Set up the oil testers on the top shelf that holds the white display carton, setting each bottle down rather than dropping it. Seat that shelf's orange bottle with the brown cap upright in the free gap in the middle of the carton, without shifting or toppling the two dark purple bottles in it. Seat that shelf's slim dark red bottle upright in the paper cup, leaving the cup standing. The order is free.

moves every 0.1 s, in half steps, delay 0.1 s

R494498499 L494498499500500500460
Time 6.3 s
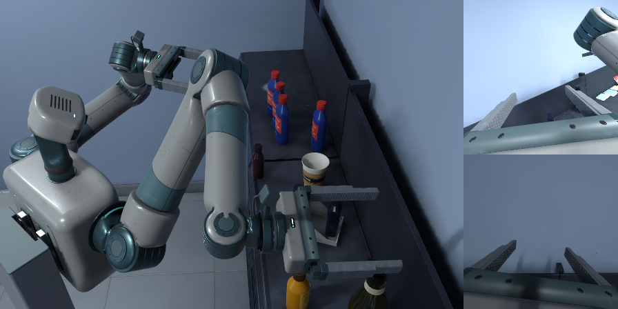C539 R558645384599507507506519402128e486615459 L483646519594507468467512406128e404700599

L498504504500498503460
L500516510499496506460
L507536522500492516467
L512560534499486524500
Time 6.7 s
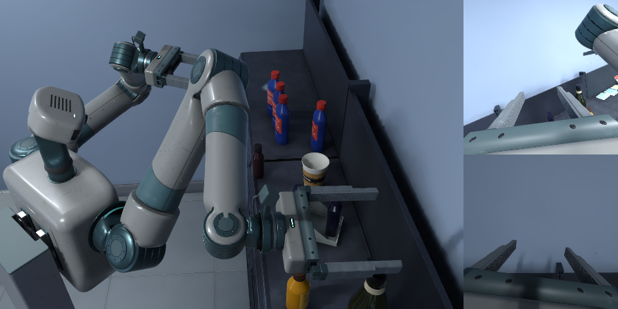C539 R558645384599507507506519402128e486615459 L483648520595509469468511406072e404700599

L518580545499482531500
L520592551499480537500
L520596553498478540500
L521596555498478540500
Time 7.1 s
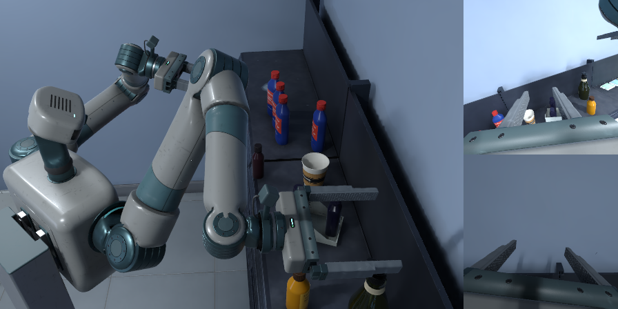C539 R558645384599507507506519402128e486615459 L487662527594527479476505403062e402700600

L518596555498478540500
L518596555498476540500
L518596555500476541500
L517596553500478541500
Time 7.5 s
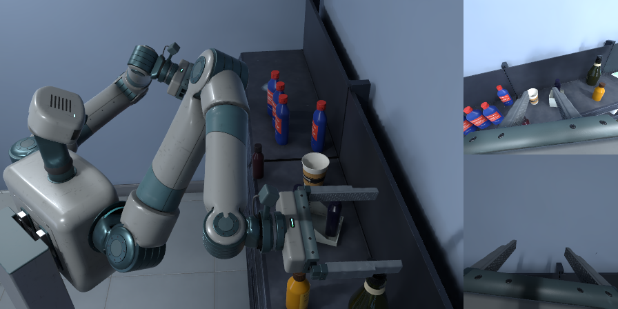C539 R558645384599507507506518402128e486615459 L491679537587548490489499401062e401700601

L515596554500478538500
L514596553500478538500
L514594553500478538500
L515594552498478540500
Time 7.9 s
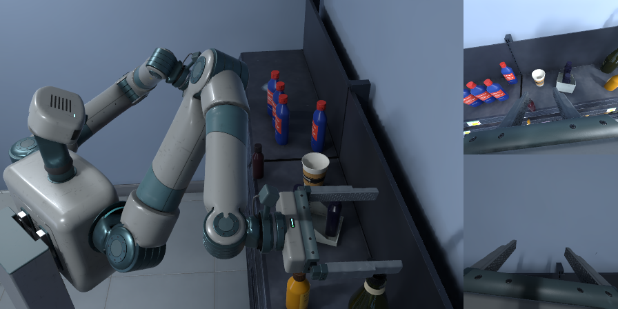C539 R558645384599507507506519402128e486615459 L495696547574567501503498400062e403701600

L517594548498478540500e518494488
L518594545500478538500e517482489
Re502504506 L525592541500482528500e512496493
L531594536
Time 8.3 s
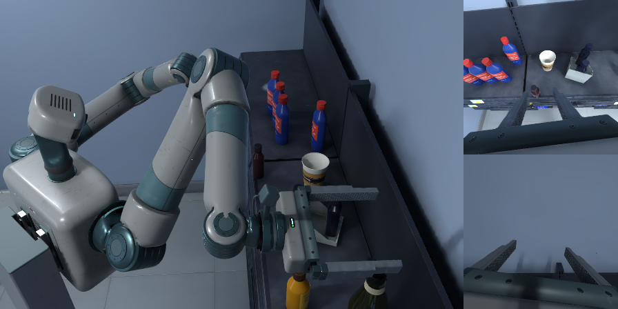C539 R558645384599507507506519402128e486614459 L499713555555583508516499401062e406700598

L532584528
R496494501 L528562519
L517536509
hold
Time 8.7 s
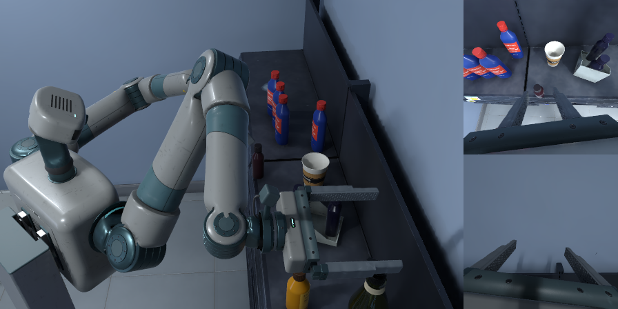C539 R558645384599507507506518402128e486615459 L504727560551585509519500402062e407705597

hold
hold
L496498498500500500500
L496498501
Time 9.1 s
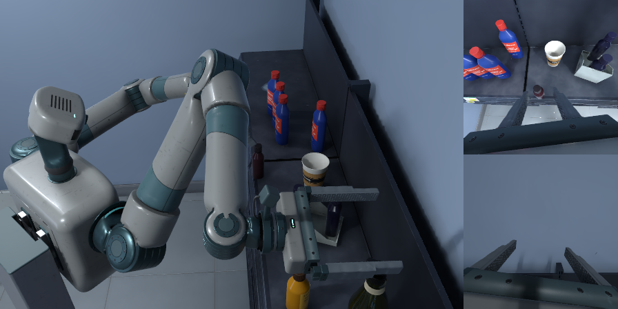C539 R558645383599507507506519402128e486615459 L505728559552585510519500402062e407706597

L497502502
L502512509
L507526515
L513542520
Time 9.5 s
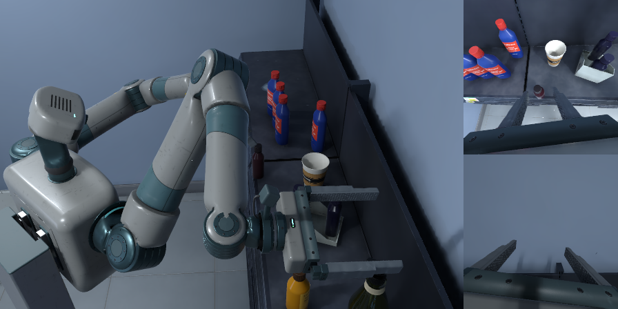C539 R558645384599507507506519402128e486615459 L506729560551585510519500402062e407707597

L519552523501500502500
L521550519
L520542512
L517532505
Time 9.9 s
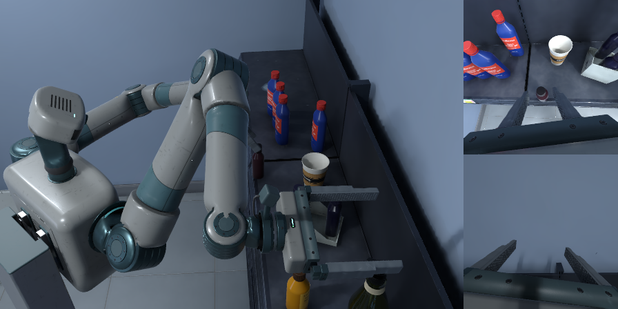C539 R558645384599507507506519402128e486615459 L509738564550586510519500402062e407711597

L514526502
L506516501
hold
hold
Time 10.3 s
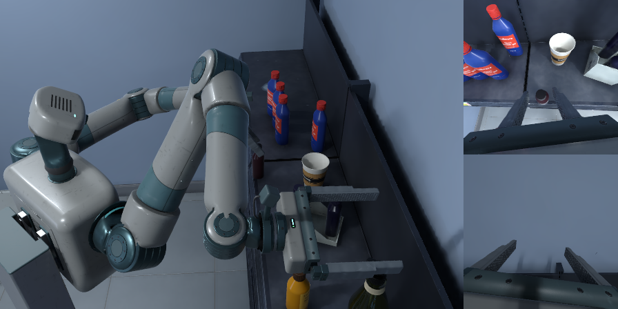C539 R558645384599507507506519402128e486615459 L512743564551586510519500402062e408714596

L496498501500500497460
L497498500500500497460
L497498500500500500460
L497498500500500500470
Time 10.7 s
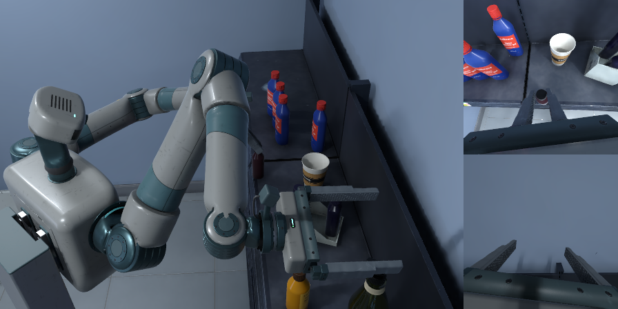C539 R558645384599507507506519402128e486615459 L512743565551585510519500402024e408715596

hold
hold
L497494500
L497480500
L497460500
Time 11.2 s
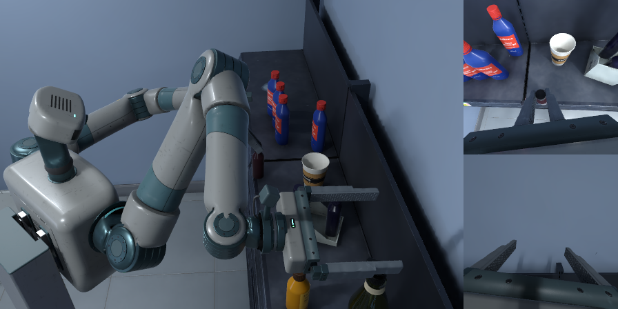C539 R558645384599507507506519402128e486615459 L512743565551585510519500402024e408715596

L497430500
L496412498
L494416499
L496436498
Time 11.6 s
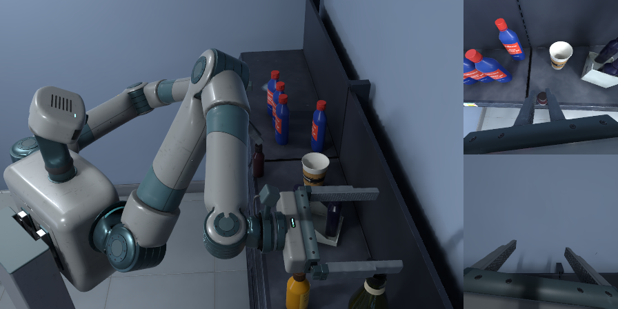C539 R558645384599507507506518402128e486615459 L512731565551585510519500402026e409709596

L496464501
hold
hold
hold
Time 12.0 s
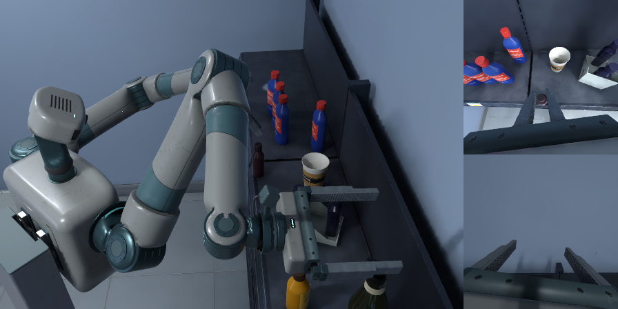C539 R558645384599507507506519402128e486615459 L512725565551585510519500402026e410703595

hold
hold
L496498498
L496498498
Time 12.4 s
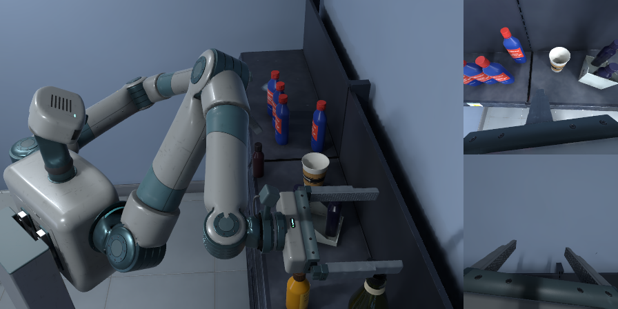C539 R558645384599507507506519402128e486615459 L512725565551585510519500402000e410703595

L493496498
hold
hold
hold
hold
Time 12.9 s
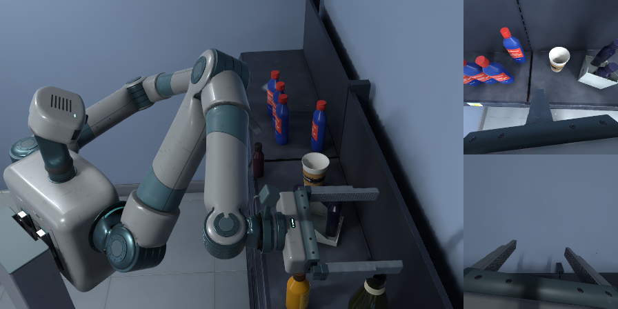C539 R558645384599507507506519402128e486615459 L512725564551585510519500402000e410703595

L494498499500500500540
L496498501500500500540
L497498500500500500540
L497498500500500500525
hold
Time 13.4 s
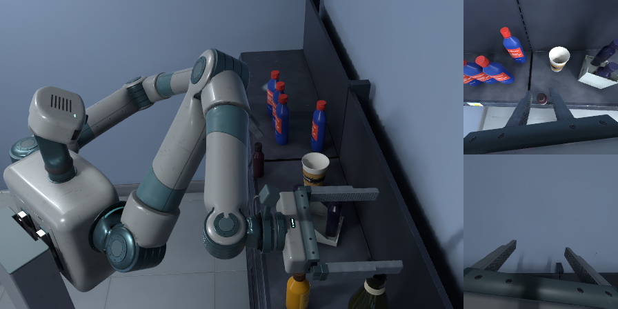C539 R558645384599507507506519402128e486615459 L512725564551585510519500402046e410703595

hold
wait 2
L493508501
L488520502
L484542502
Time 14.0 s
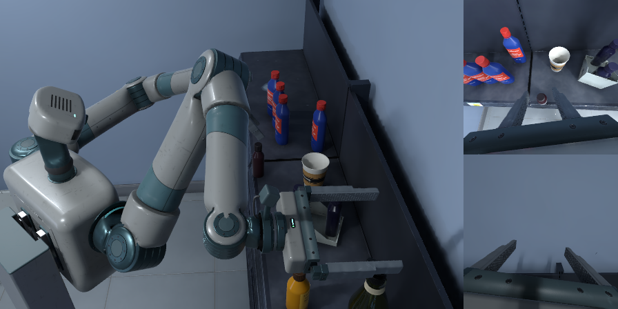C539 R558645384599507507506519402128e486615459 L512725564551585510519500402061e410703595

L481556502
L485558504499500498500
L494548505
L505538503
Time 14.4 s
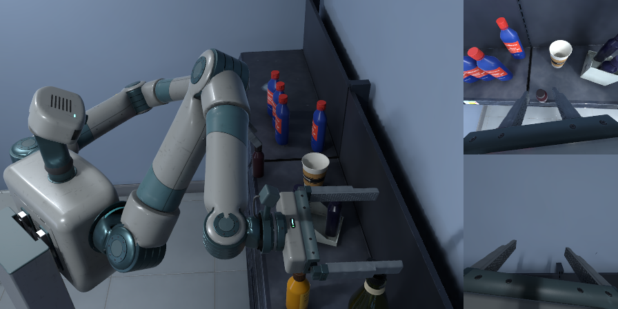C539 R558645384599507507506519402128e486615459 L510734565551585510519500402061e407709597

L512534503
L514528502
L511524501
hold
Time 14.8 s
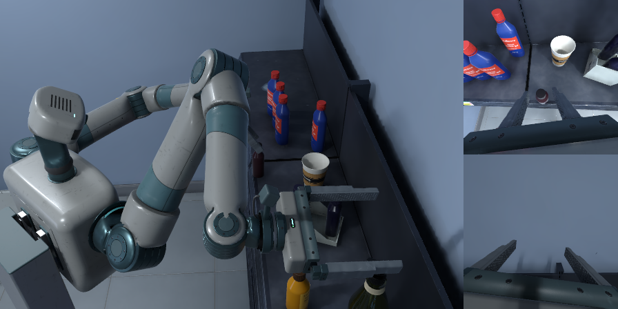C539 R558645384599507507506519402128e486615459 L512740566551585510519500402061e407713597

hold
hold
L496498501500500500460
L497498500500500500460
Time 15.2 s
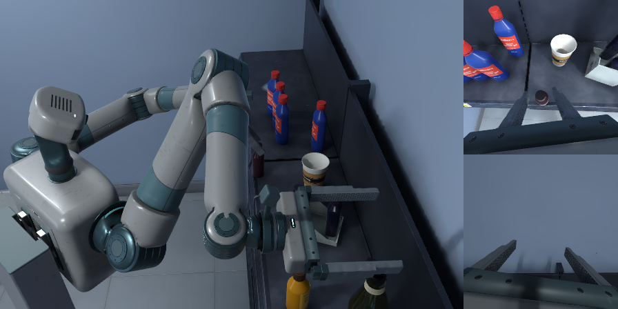C539 R558645384599507507506519402128e486615459 L513742566551585510519500402061e408714596

L497498500500500500460
L497498500500500500490
L497498500500500500490
L497498500500500500490
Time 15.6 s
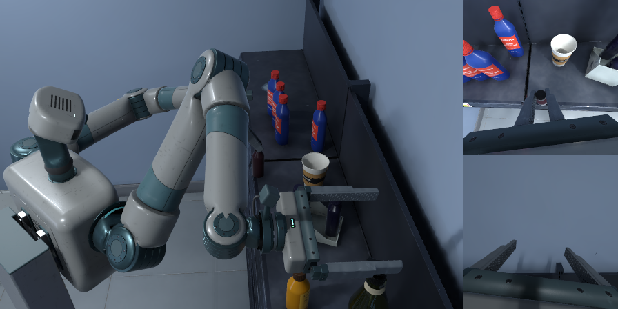C539 R558645384599507507506519402128e486615459 L513742566551585510519500402024e408714596

L497496500
L497482500
L496464498
L496432498
L494412499
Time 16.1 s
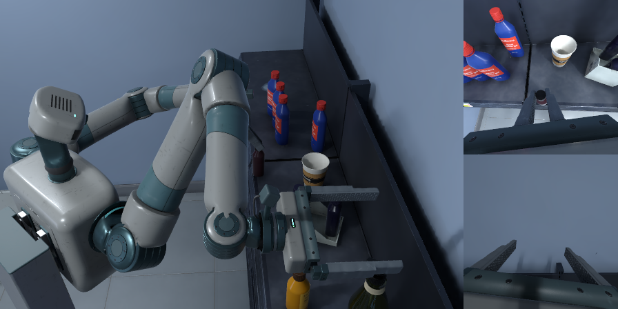C539 R558645384599507507506519402128e486615459 L513740566551585510519500402024e408713596

L494414499
L494432499
L497460500
L497480500
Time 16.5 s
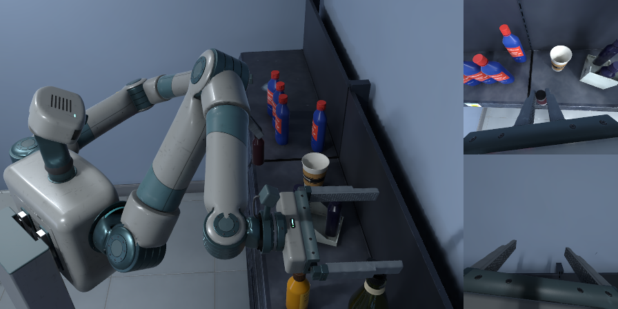C539 R558645383599507507506519402128e486615459 L513727566551585510519500402024e410704595

hold
hold
hold
hold
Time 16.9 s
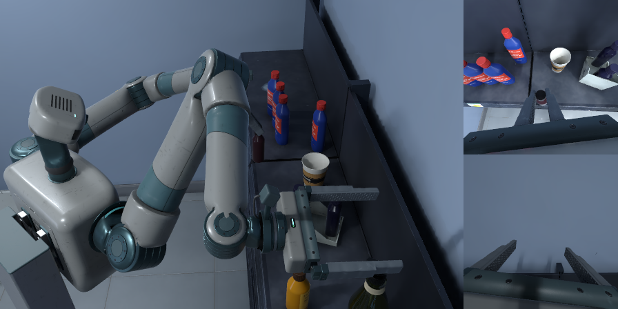C539 R558645384599507507506518402128e486615459 L513725566551585510519500402024e410703595

L500486497
L509474495
L527452489502502499500
L546438481502504499500
L570434472500506497500
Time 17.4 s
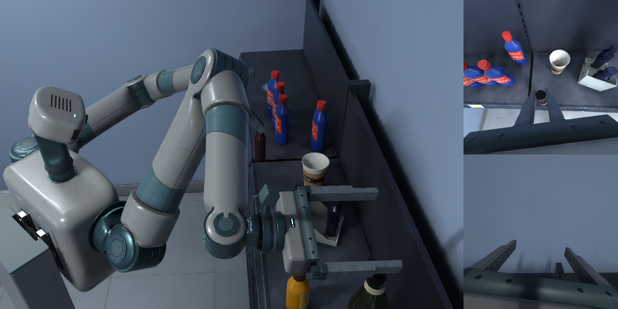C539 R558645384599507507506518402128e486615459 L515721565551585510519500402024e412700593

L587440464500506497500
L600452462500506497500
L606464459502506499500
L609478460502506499500
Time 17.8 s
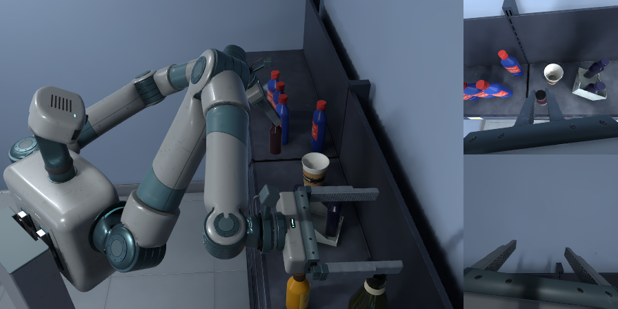C539 R558645384599507507506519402128e486615459 L529711560551585507515500401024e423691583

L609484460502506496500
L605492462502506496500
L597496464
L574498472502504496500
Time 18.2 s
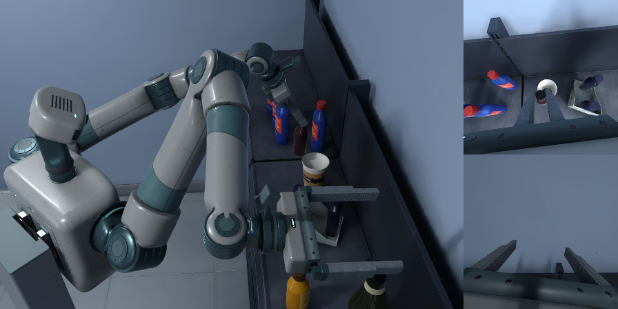C539 R558645384599507507506519402128e486615459 L549709553552586505511500401024e437684564

L549498481
L522498493
hold
L496498501500500500500
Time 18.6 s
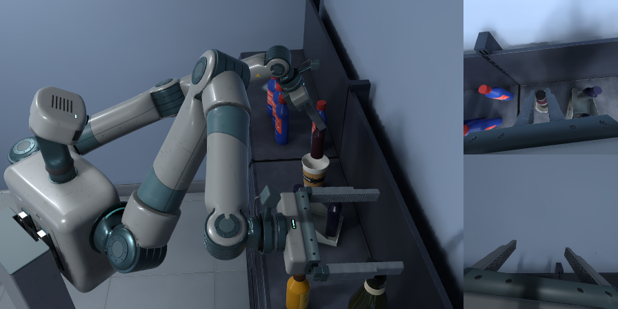C539 R558645383599507507506519402128e486615459 L560709549553585505509500400024e444680549

hold
hold
hold
R496498498
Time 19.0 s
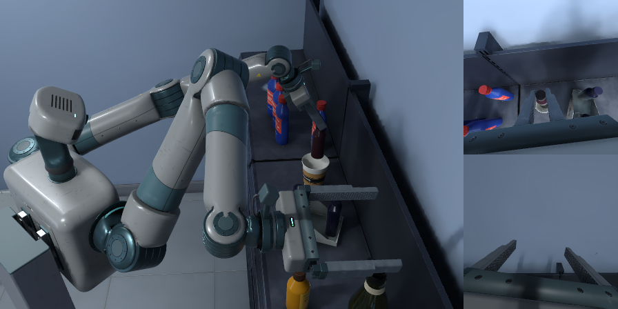C539 R558645384599507507506518402128e486615459 L560709549552585505509500400024e444680548

hold
hold
L490496503
hold
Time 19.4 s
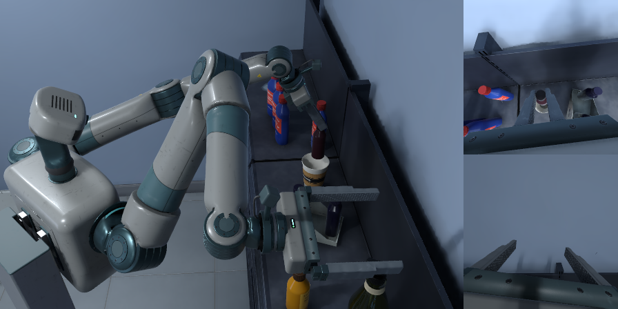C539 R558645384599507507506519402128e486615459 L561709549552585505509500400024e444680548

hold
hold
hold
L493510498
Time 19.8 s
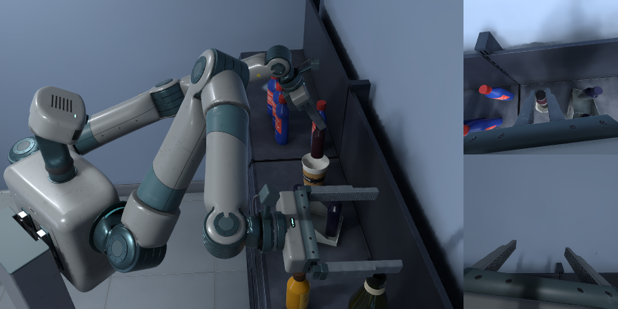C539 R558645384599507507506519402128e486615459 L560709549552585505509500400024e444680548

L496524498
L496550498
L495570497500502500500
L495586497
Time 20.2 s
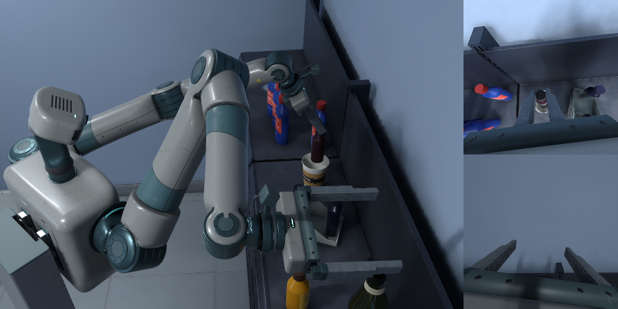C539 R558645384599507507506519402128e486615459 L560714549552585505509500400024e444683550

L494590499
L494590499
L494582499e499564511
L494566499
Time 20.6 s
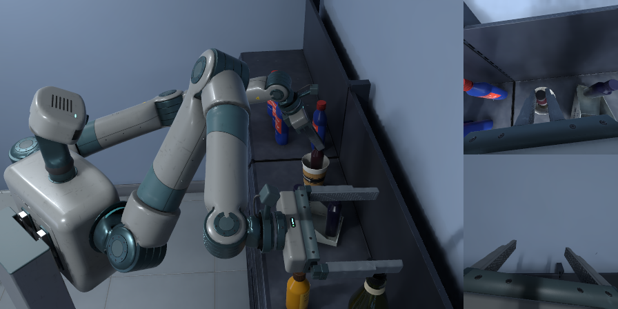C539 R558645384599507507506518402128e486615459 L560731549552585505509500400024e443693556

L495548497
L494534499
L494528499
L494518499
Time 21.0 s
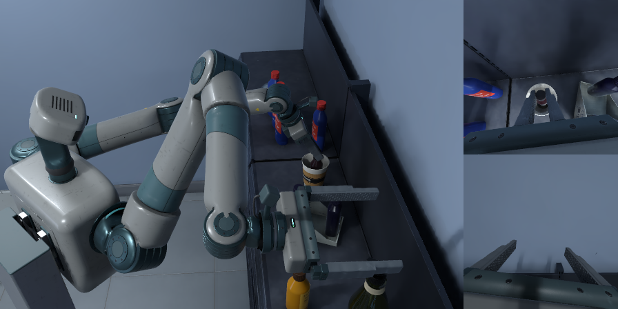C539 R558645384599507507506519402128e486615459 L560740548552585505508500400024e442701557

hold
hold
hold
hold
L496502501498500501519
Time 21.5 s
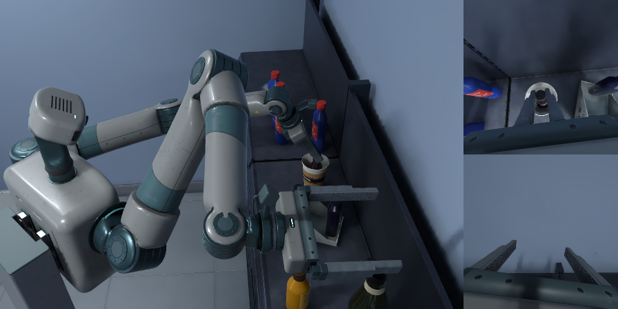C539 R558645384599507507506519402128e486615459 L560741548553585505508500400024e442703558

hold
hold
hold
L492490499
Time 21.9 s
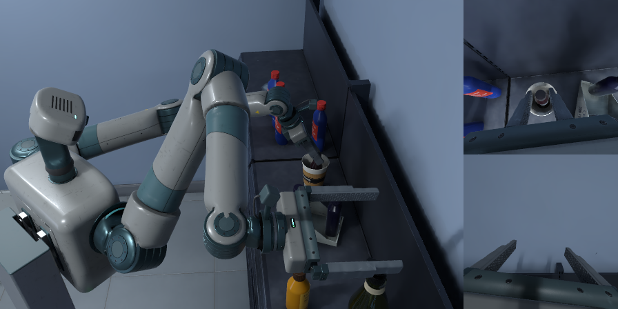C539 R558645384599507507506519402128e486615459 L560742549552585504508500400043e442703558

L483478498
L470458498
L453432496
L436414497500500500540
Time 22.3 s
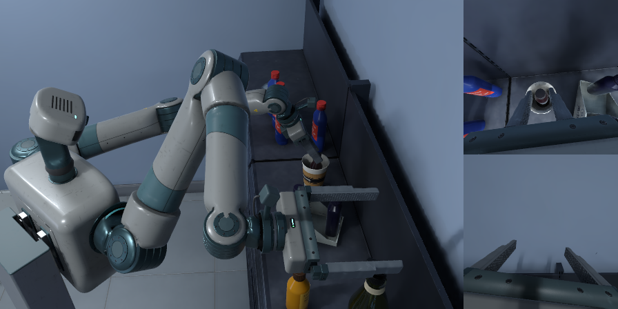C539 R558645384599507507506519402128e486615459 L558739548552585504509500400043e441702560

L418408499500500500540
L399422501500500500527
L384440508
L375466513
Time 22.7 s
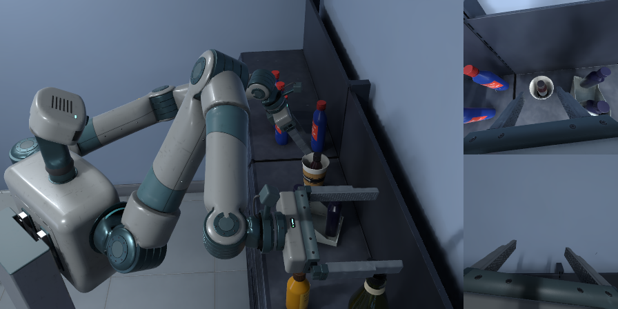C539 R558645384599507507506519402128e486615459 L546725548553585505509500400085e434696570

L368490518e428526583
Re505500503 L367506519
L365514520
L367516519
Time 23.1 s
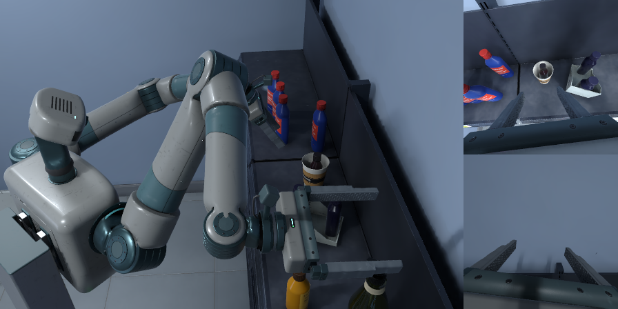C539 R558645384599507507506519402128e486615459 L525721551553584505509500400085e422699585

L367520519
L367518519
L368518521
L367518522
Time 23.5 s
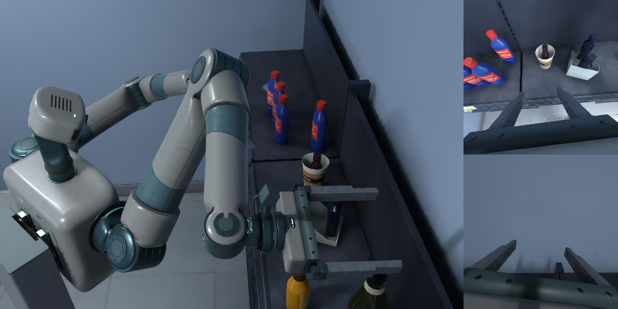C539 R558645384599507507506519402128e486615459 L503724554553584505509500400085e407704598

L367518522
L368518521
L374516518
L393514516
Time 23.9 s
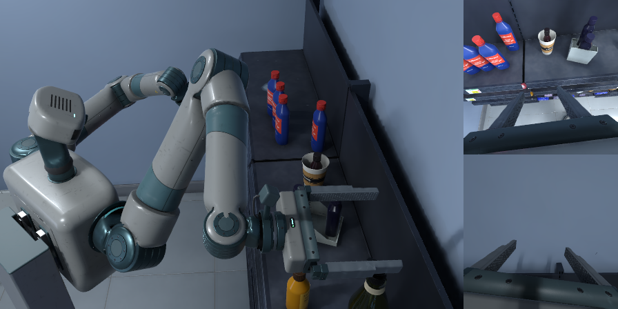C539 R558645384599507507506519402128e486615459 L480727558553584505509500400085e390708607

L419512511
L448508505
hold
L490500500
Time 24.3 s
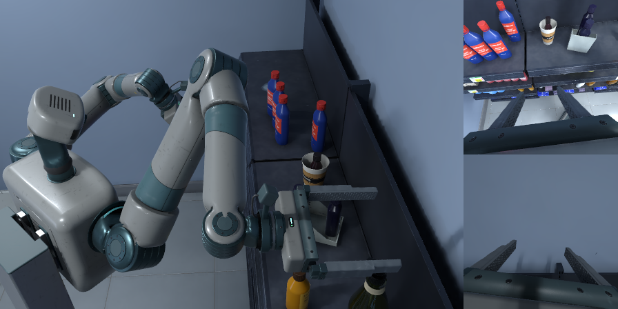C539 R557644384599507507506518402128e486615459 L465729560553585505509500400085e377710611

hold
hold
hold
hold
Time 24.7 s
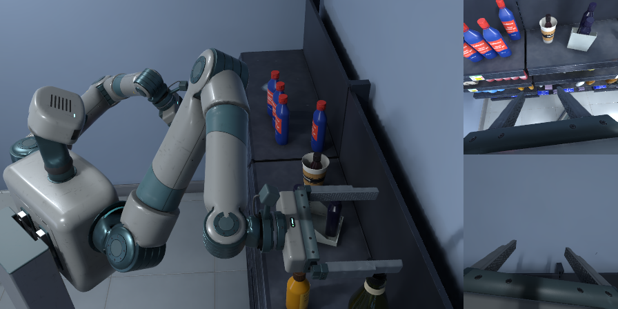C539 R558645384599507507506518402128e486615459 L464729561552585505509500400085e376710611

hold
L499500498
L502500496
hold
hold
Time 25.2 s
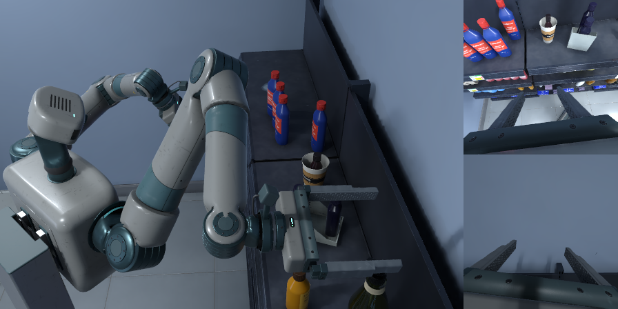C539 R558645384599507507506518402128e486615459 L464729560552585505509500400085e377710611

hold
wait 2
R498508504502498503500
R504524515507496509500e495500509
R508548529515494519500e488498514
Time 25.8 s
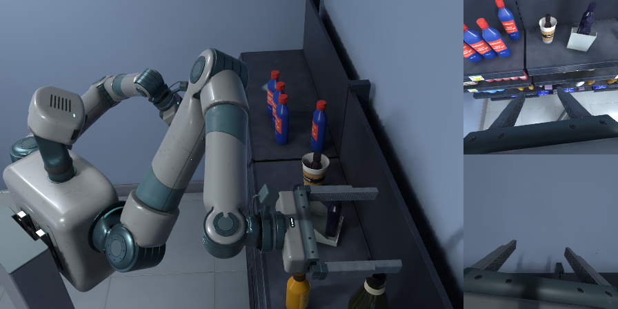C539 R558645384599508508506519402128e486615459 L465729560552585505509500400085e377710611

R510574548519492531500e481496518
R507596566524488540500e473494521
R500616584524486550500e467492523
R489632598523486558500e461490525
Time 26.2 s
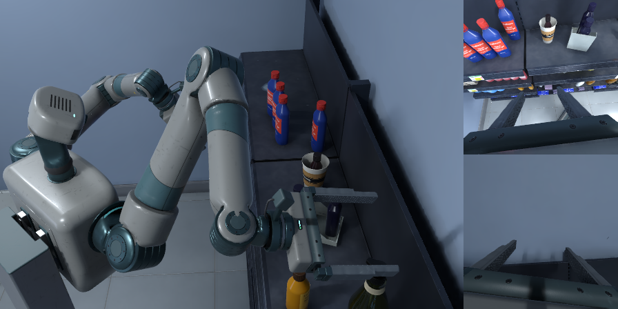C539 R560656391597521514507530405128e483614461 L465729560552585505509500400085e377710611

R472642609519484566500e457490529
R454646613513484571500e452490530
R436642609504484573500e448492531
R422634601493484572500e445492534
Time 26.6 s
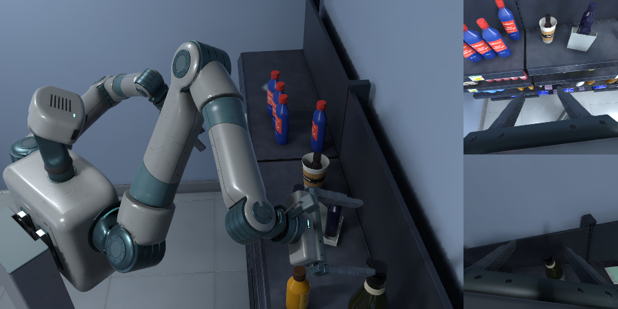C539 R557681410581552527502543410128e476612464 L465729560552585505509500400085e377710611

R412622588484482566500e444494532
R408604571476482560500e445494531
R412586550470482552500e447496530
R421568532465484543500e451498529
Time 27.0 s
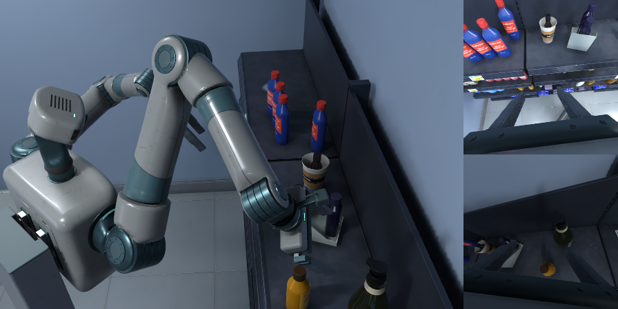C539 R543703426551581528494536407128e466610469 L465729560552585505509500400085e377710611

R432554518463484534500e454500526
R446538510466484527500e460500524
R460526504469486519500e467502519
R472516500474488513500e474502518
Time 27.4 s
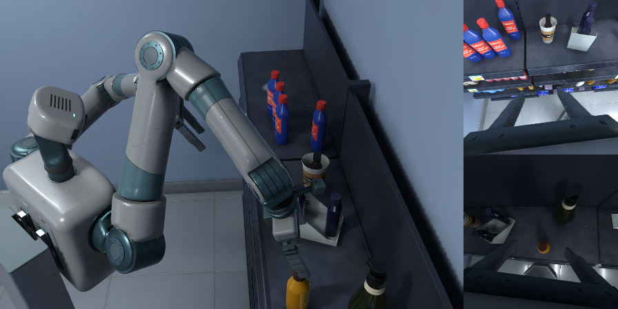C539 R531713431530595513498514401128e457609473 L465729560552585505509500400085e377710611

R480510498481492508500e480502513
R489504496488494504500e490502510
Re497504505
hold
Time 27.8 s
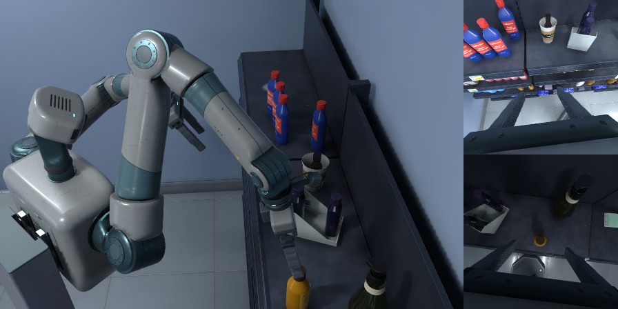C539 R527716431524597501503501400128e453609475 L465729560552585505509500400085e377710611

R499498498500500500500
hold
hold
hold
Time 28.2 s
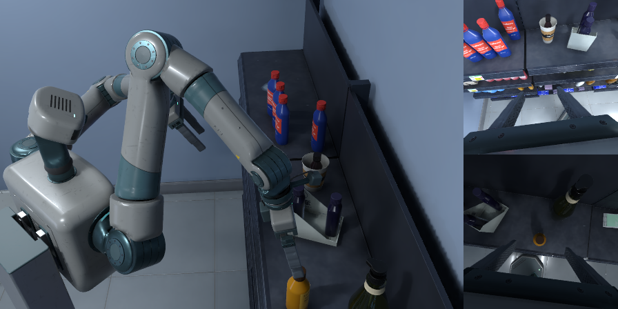C539 R527716431523597501504500400128e453609475 L465729560552585505509500400085e377710611

hold
R498500497
R496498495
hold
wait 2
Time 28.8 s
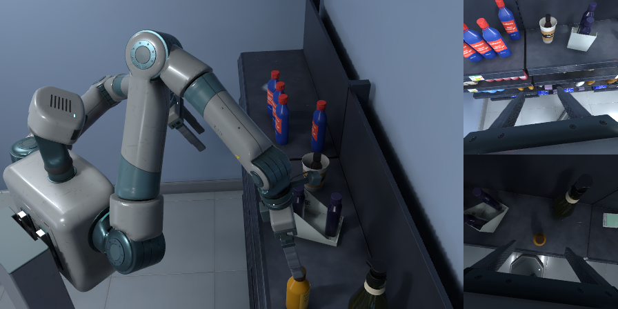C539 R527716431523597501504500400128e452609475 L465729560552585505509500400085e377710611

R500512497500500500460
R504528499500500500460e526502497
R512556498500500500460e547504488
R518576501500500500473e562504481
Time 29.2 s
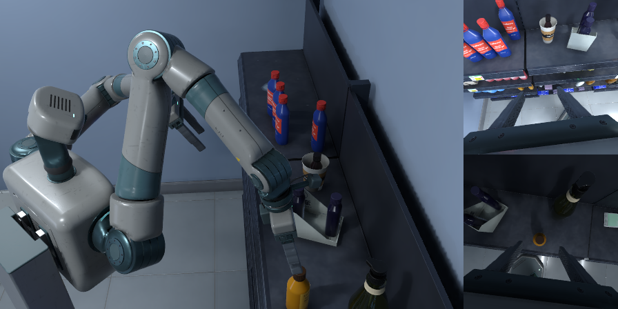C539 R528719431523597501504500400086e454609475 L465729560552585505509500400085e377710611

R517580499e568508479
R514570499e561508480
R512554498e551506480
R509544498e543506481
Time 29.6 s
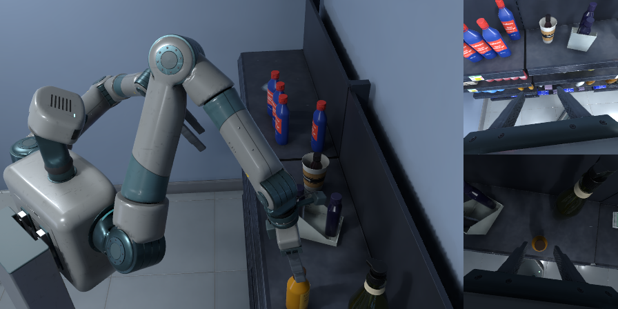C539 R531732431523597501504500400068e464610471 L465730560552585505509500400085e377710611

R504536499e538506483
R503530498e530506486
R502518499e519504492
hold
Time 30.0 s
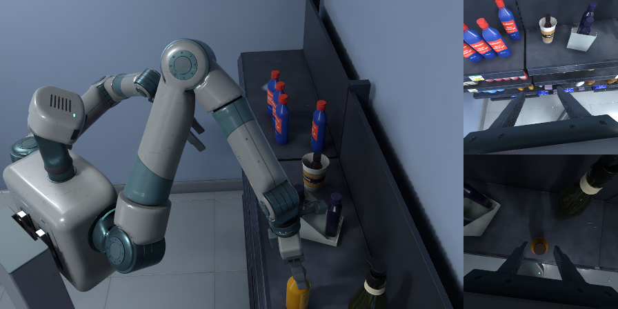C539 R532738431523597501504500400068e471611467 L465729560552585505509500400085e377710611

hold
R499498498500500500460
R499498498500500500460
R499498498500500500460
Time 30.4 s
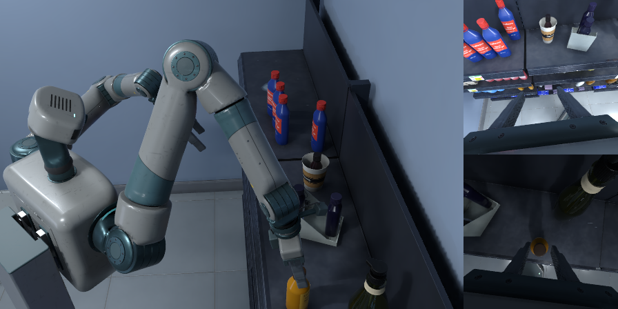C539 R532739431523597501504500400039e472611466 L465729560552585505509500400085e377710611

R499498498500500500469
R499496498
R499484498
R499464498
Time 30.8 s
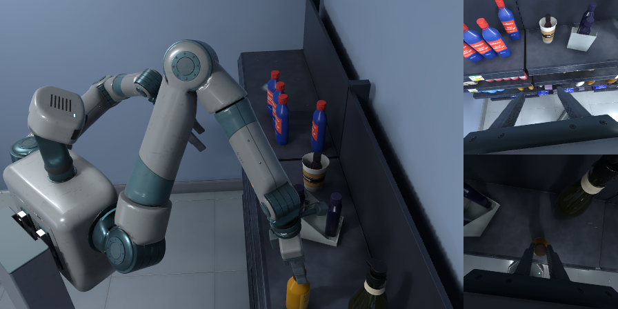C539 R533739431523597501504500400031e472611467 L465729560552585505509500400085e377710611

R497434500e455500536
R496410498e441498539
R494412499
R494432499
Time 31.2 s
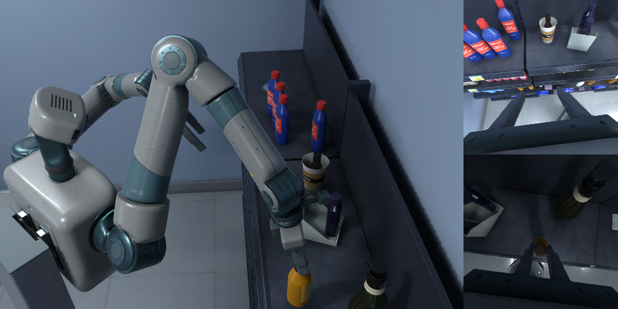C539 R533728431523597501504500400031e466610471 L465729560552585505509500400085e377710611

R497460500
hold
hold
hold
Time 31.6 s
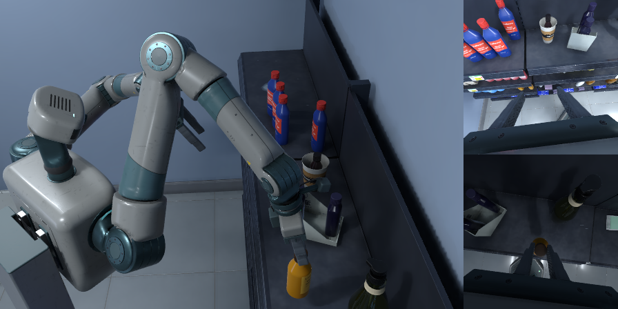C539 R532721432523597501504500400031e460611475 L465729560552585505509500400085e377710611

hold
hold
hold
R499488506500498500500
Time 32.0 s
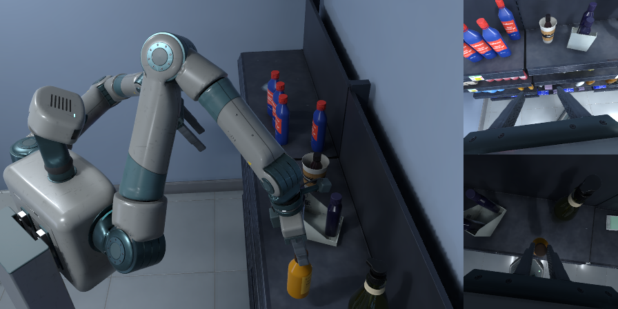C539 R533721432523597501504500400031e460611475 L465729560552585505509500400085e377710611

R505474516500496500500
R510454535500492500500e471506525
R515436557502490499500e458506528
R518426578502486499500e447496511
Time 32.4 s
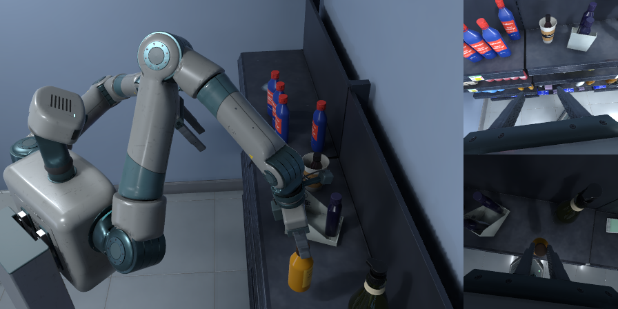C539 R534717436523597501506500400031e458611477 L465729560552585505509500400085e377710611

R521422588502486499500e447484488
R525428595502484499500e456478474
R528436600502484499500e470482475
R531446606502484499500e486490486
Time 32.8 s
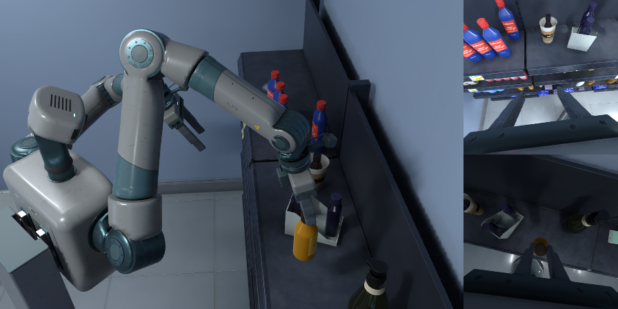C539 R538704451523597503515500401031e449609477 L465729560552585505509500400085e377710611

R533456612502484499500e500500500
R534466616502484499500e510506510
R533474619502484499500e519512518
R533482619502484499500e526514520
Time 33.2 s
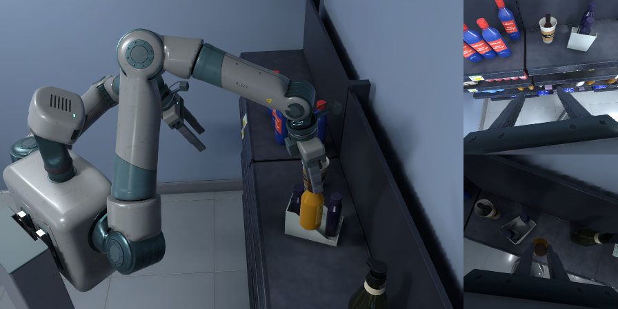C539 R544697471522597505524499403031e447609476 L465729560552585505509500400085e377710611

R532490618502484499500e531520526
R530498612502484499500e536526533
R528500603502486499500e536528533
R523502581502488499500e533518519
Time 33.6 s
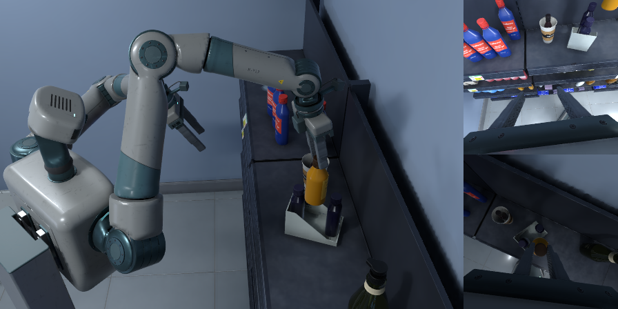C539 R550696491522597507533499406031e451612480 L465729560552585505509500400085e377710611

R515500554e529512510
R507498528e519506505
R500498510503498500500e512504503
hold
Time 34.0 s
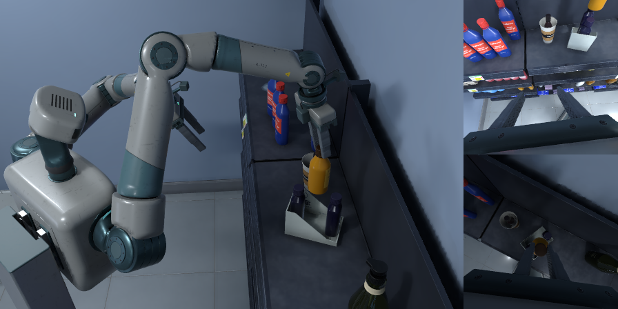C539 R552697501522597508537499407031e455614483 L465730560552585505509500400085e377710611

hold
hold
hold
R500508497
R500524497
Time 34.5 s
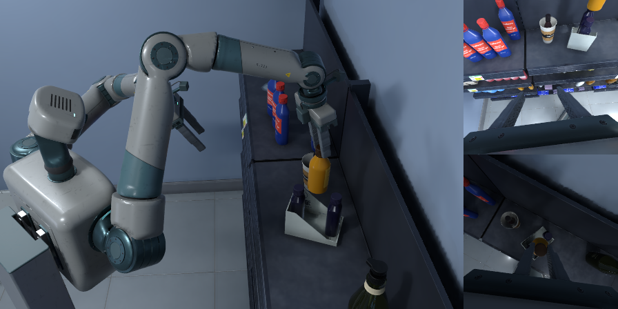C539 R552697502522597509538500407031e455614482 L465729560552585505509500400085e377710611

R500550497e518514516
R502572499e521524527
R502586499e526528530
R499592498e528530529
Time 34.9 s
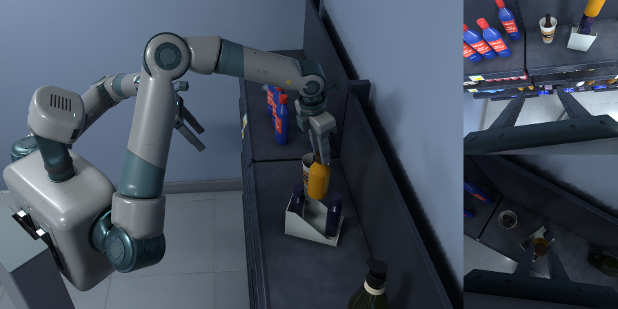C539 R553704502522597509538500407031e457615484 L465729560552585505509500400085e377710611

R498594497e531526524
R496594495e532532528
R496592495e533538535
R498586497e530540538
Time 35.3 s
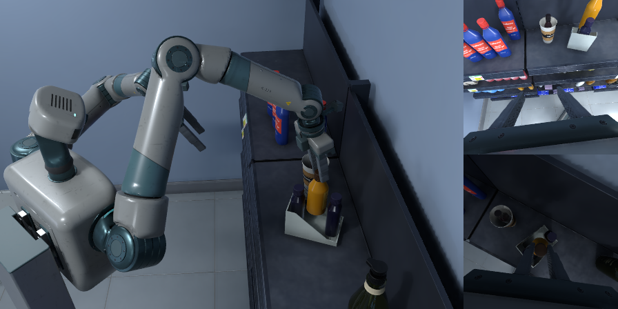C539 R553721502522597509538500407031e461620488 L465729560552585504509500400085e377710611

R499568498e524538537
R499550498e518532529
R498536497e514526524
R496528495e512524521
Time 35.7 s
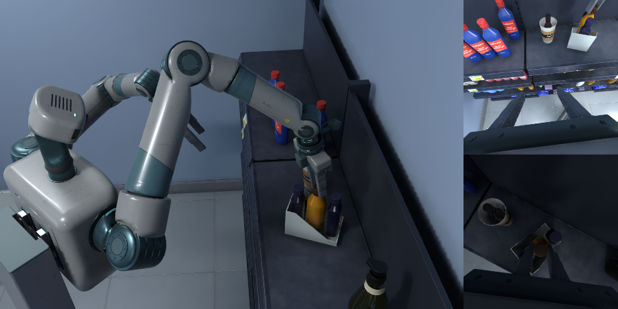C539 R553735502521597509538500407031e465625494 L465729560552585505509500400085e377710611

R496516495
hold
hold
hold
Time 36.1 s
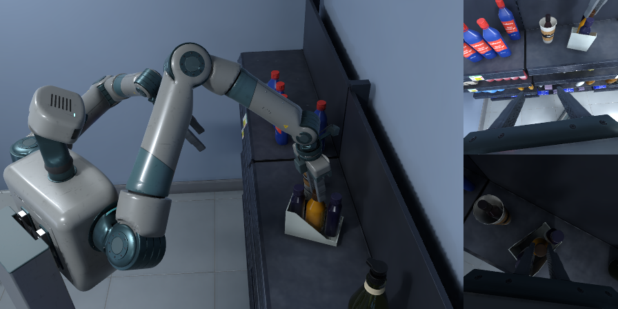C539 R553738502522597509538500407031e466627496 L465729560552585505509500400085e377710611

hold
R500502497500500500515
R500502497500500500512
hold
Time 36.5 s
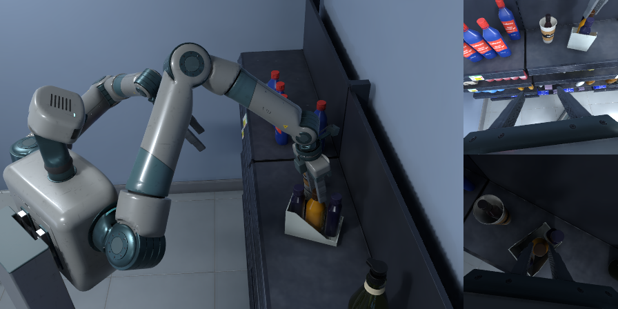C539 R553738502522597509538500407044e466628496 L465729560552585505509500400085e377710611

hold
R498492497
R493480495e498494494
R488458494e488476479
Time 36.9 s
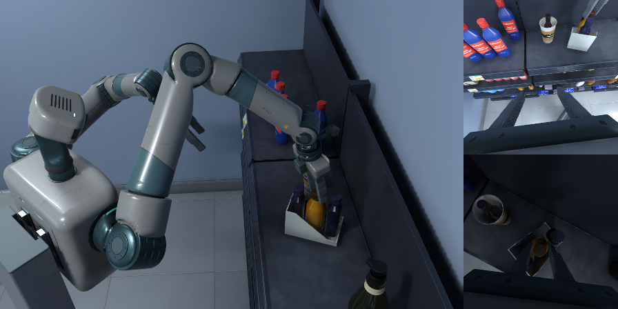C539 R553738502522597509538500407043e466628496 L465729560552585505509500400085e377710611

R483432491e479458461
R478408489500500500540e469450451
R474390487500500500540e459450451
R474386487500500500538e454456455
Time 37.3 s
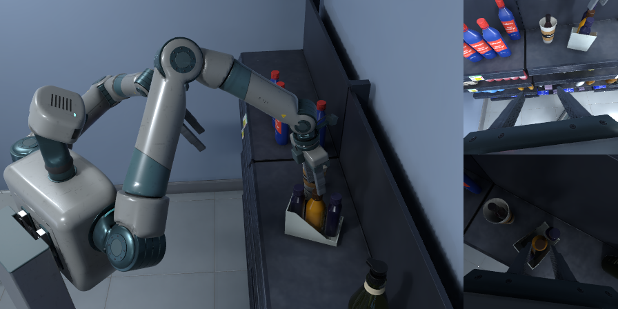C539 R550726501522597509538500407063e462621490 L465729560552585504509500400085e377710611

R473388488e456464464
R477406490e465474472
R484430492e479480476
R491458495e492488483
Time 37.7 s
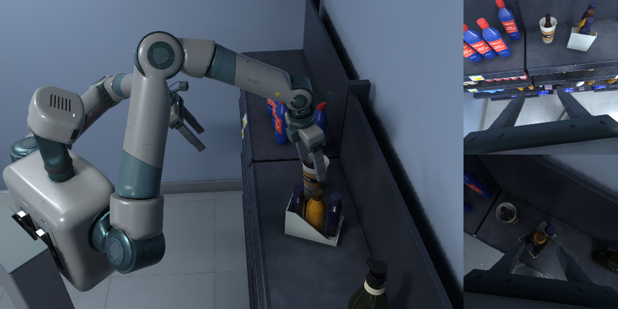C539 R546708499522597509538500407085e453613482 L464729560552585505509500400085e377710611

R495480494
hold
hold
hold
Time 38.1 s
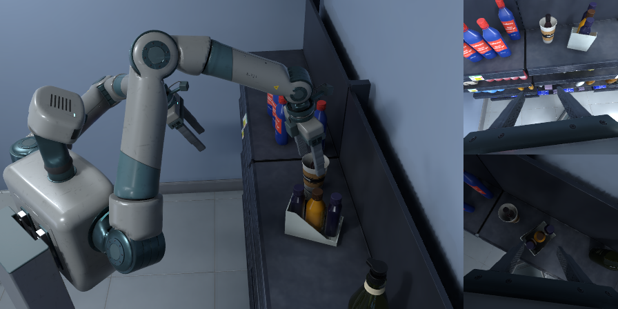C539 R545705499522597509538500407085e451611480 L465729560552585504509500400085e377710611

hold
hold
hold
hold
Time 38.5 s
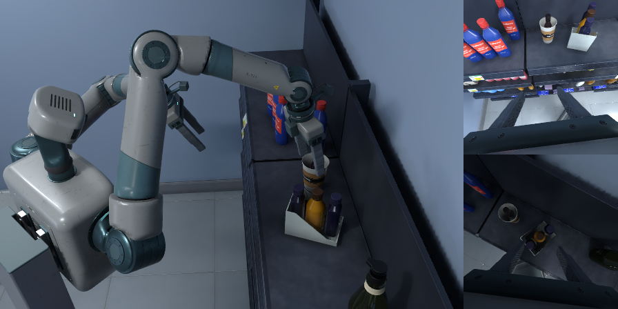C539 R545705499522597509538500407085e451611480 L465729560552585505509500400085e377710611

hold
hold
hold
hold
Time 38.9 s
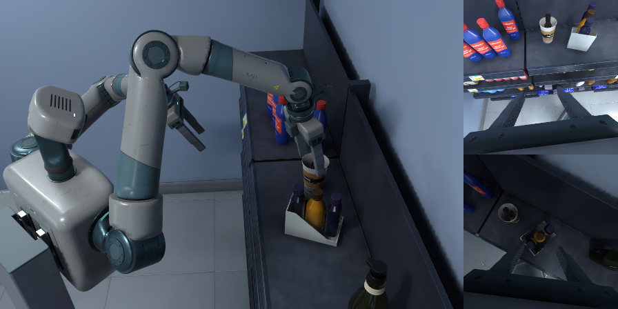C539 R545705499522597509538500407085e451611480 L465729560552585505509500400085e377710611

done
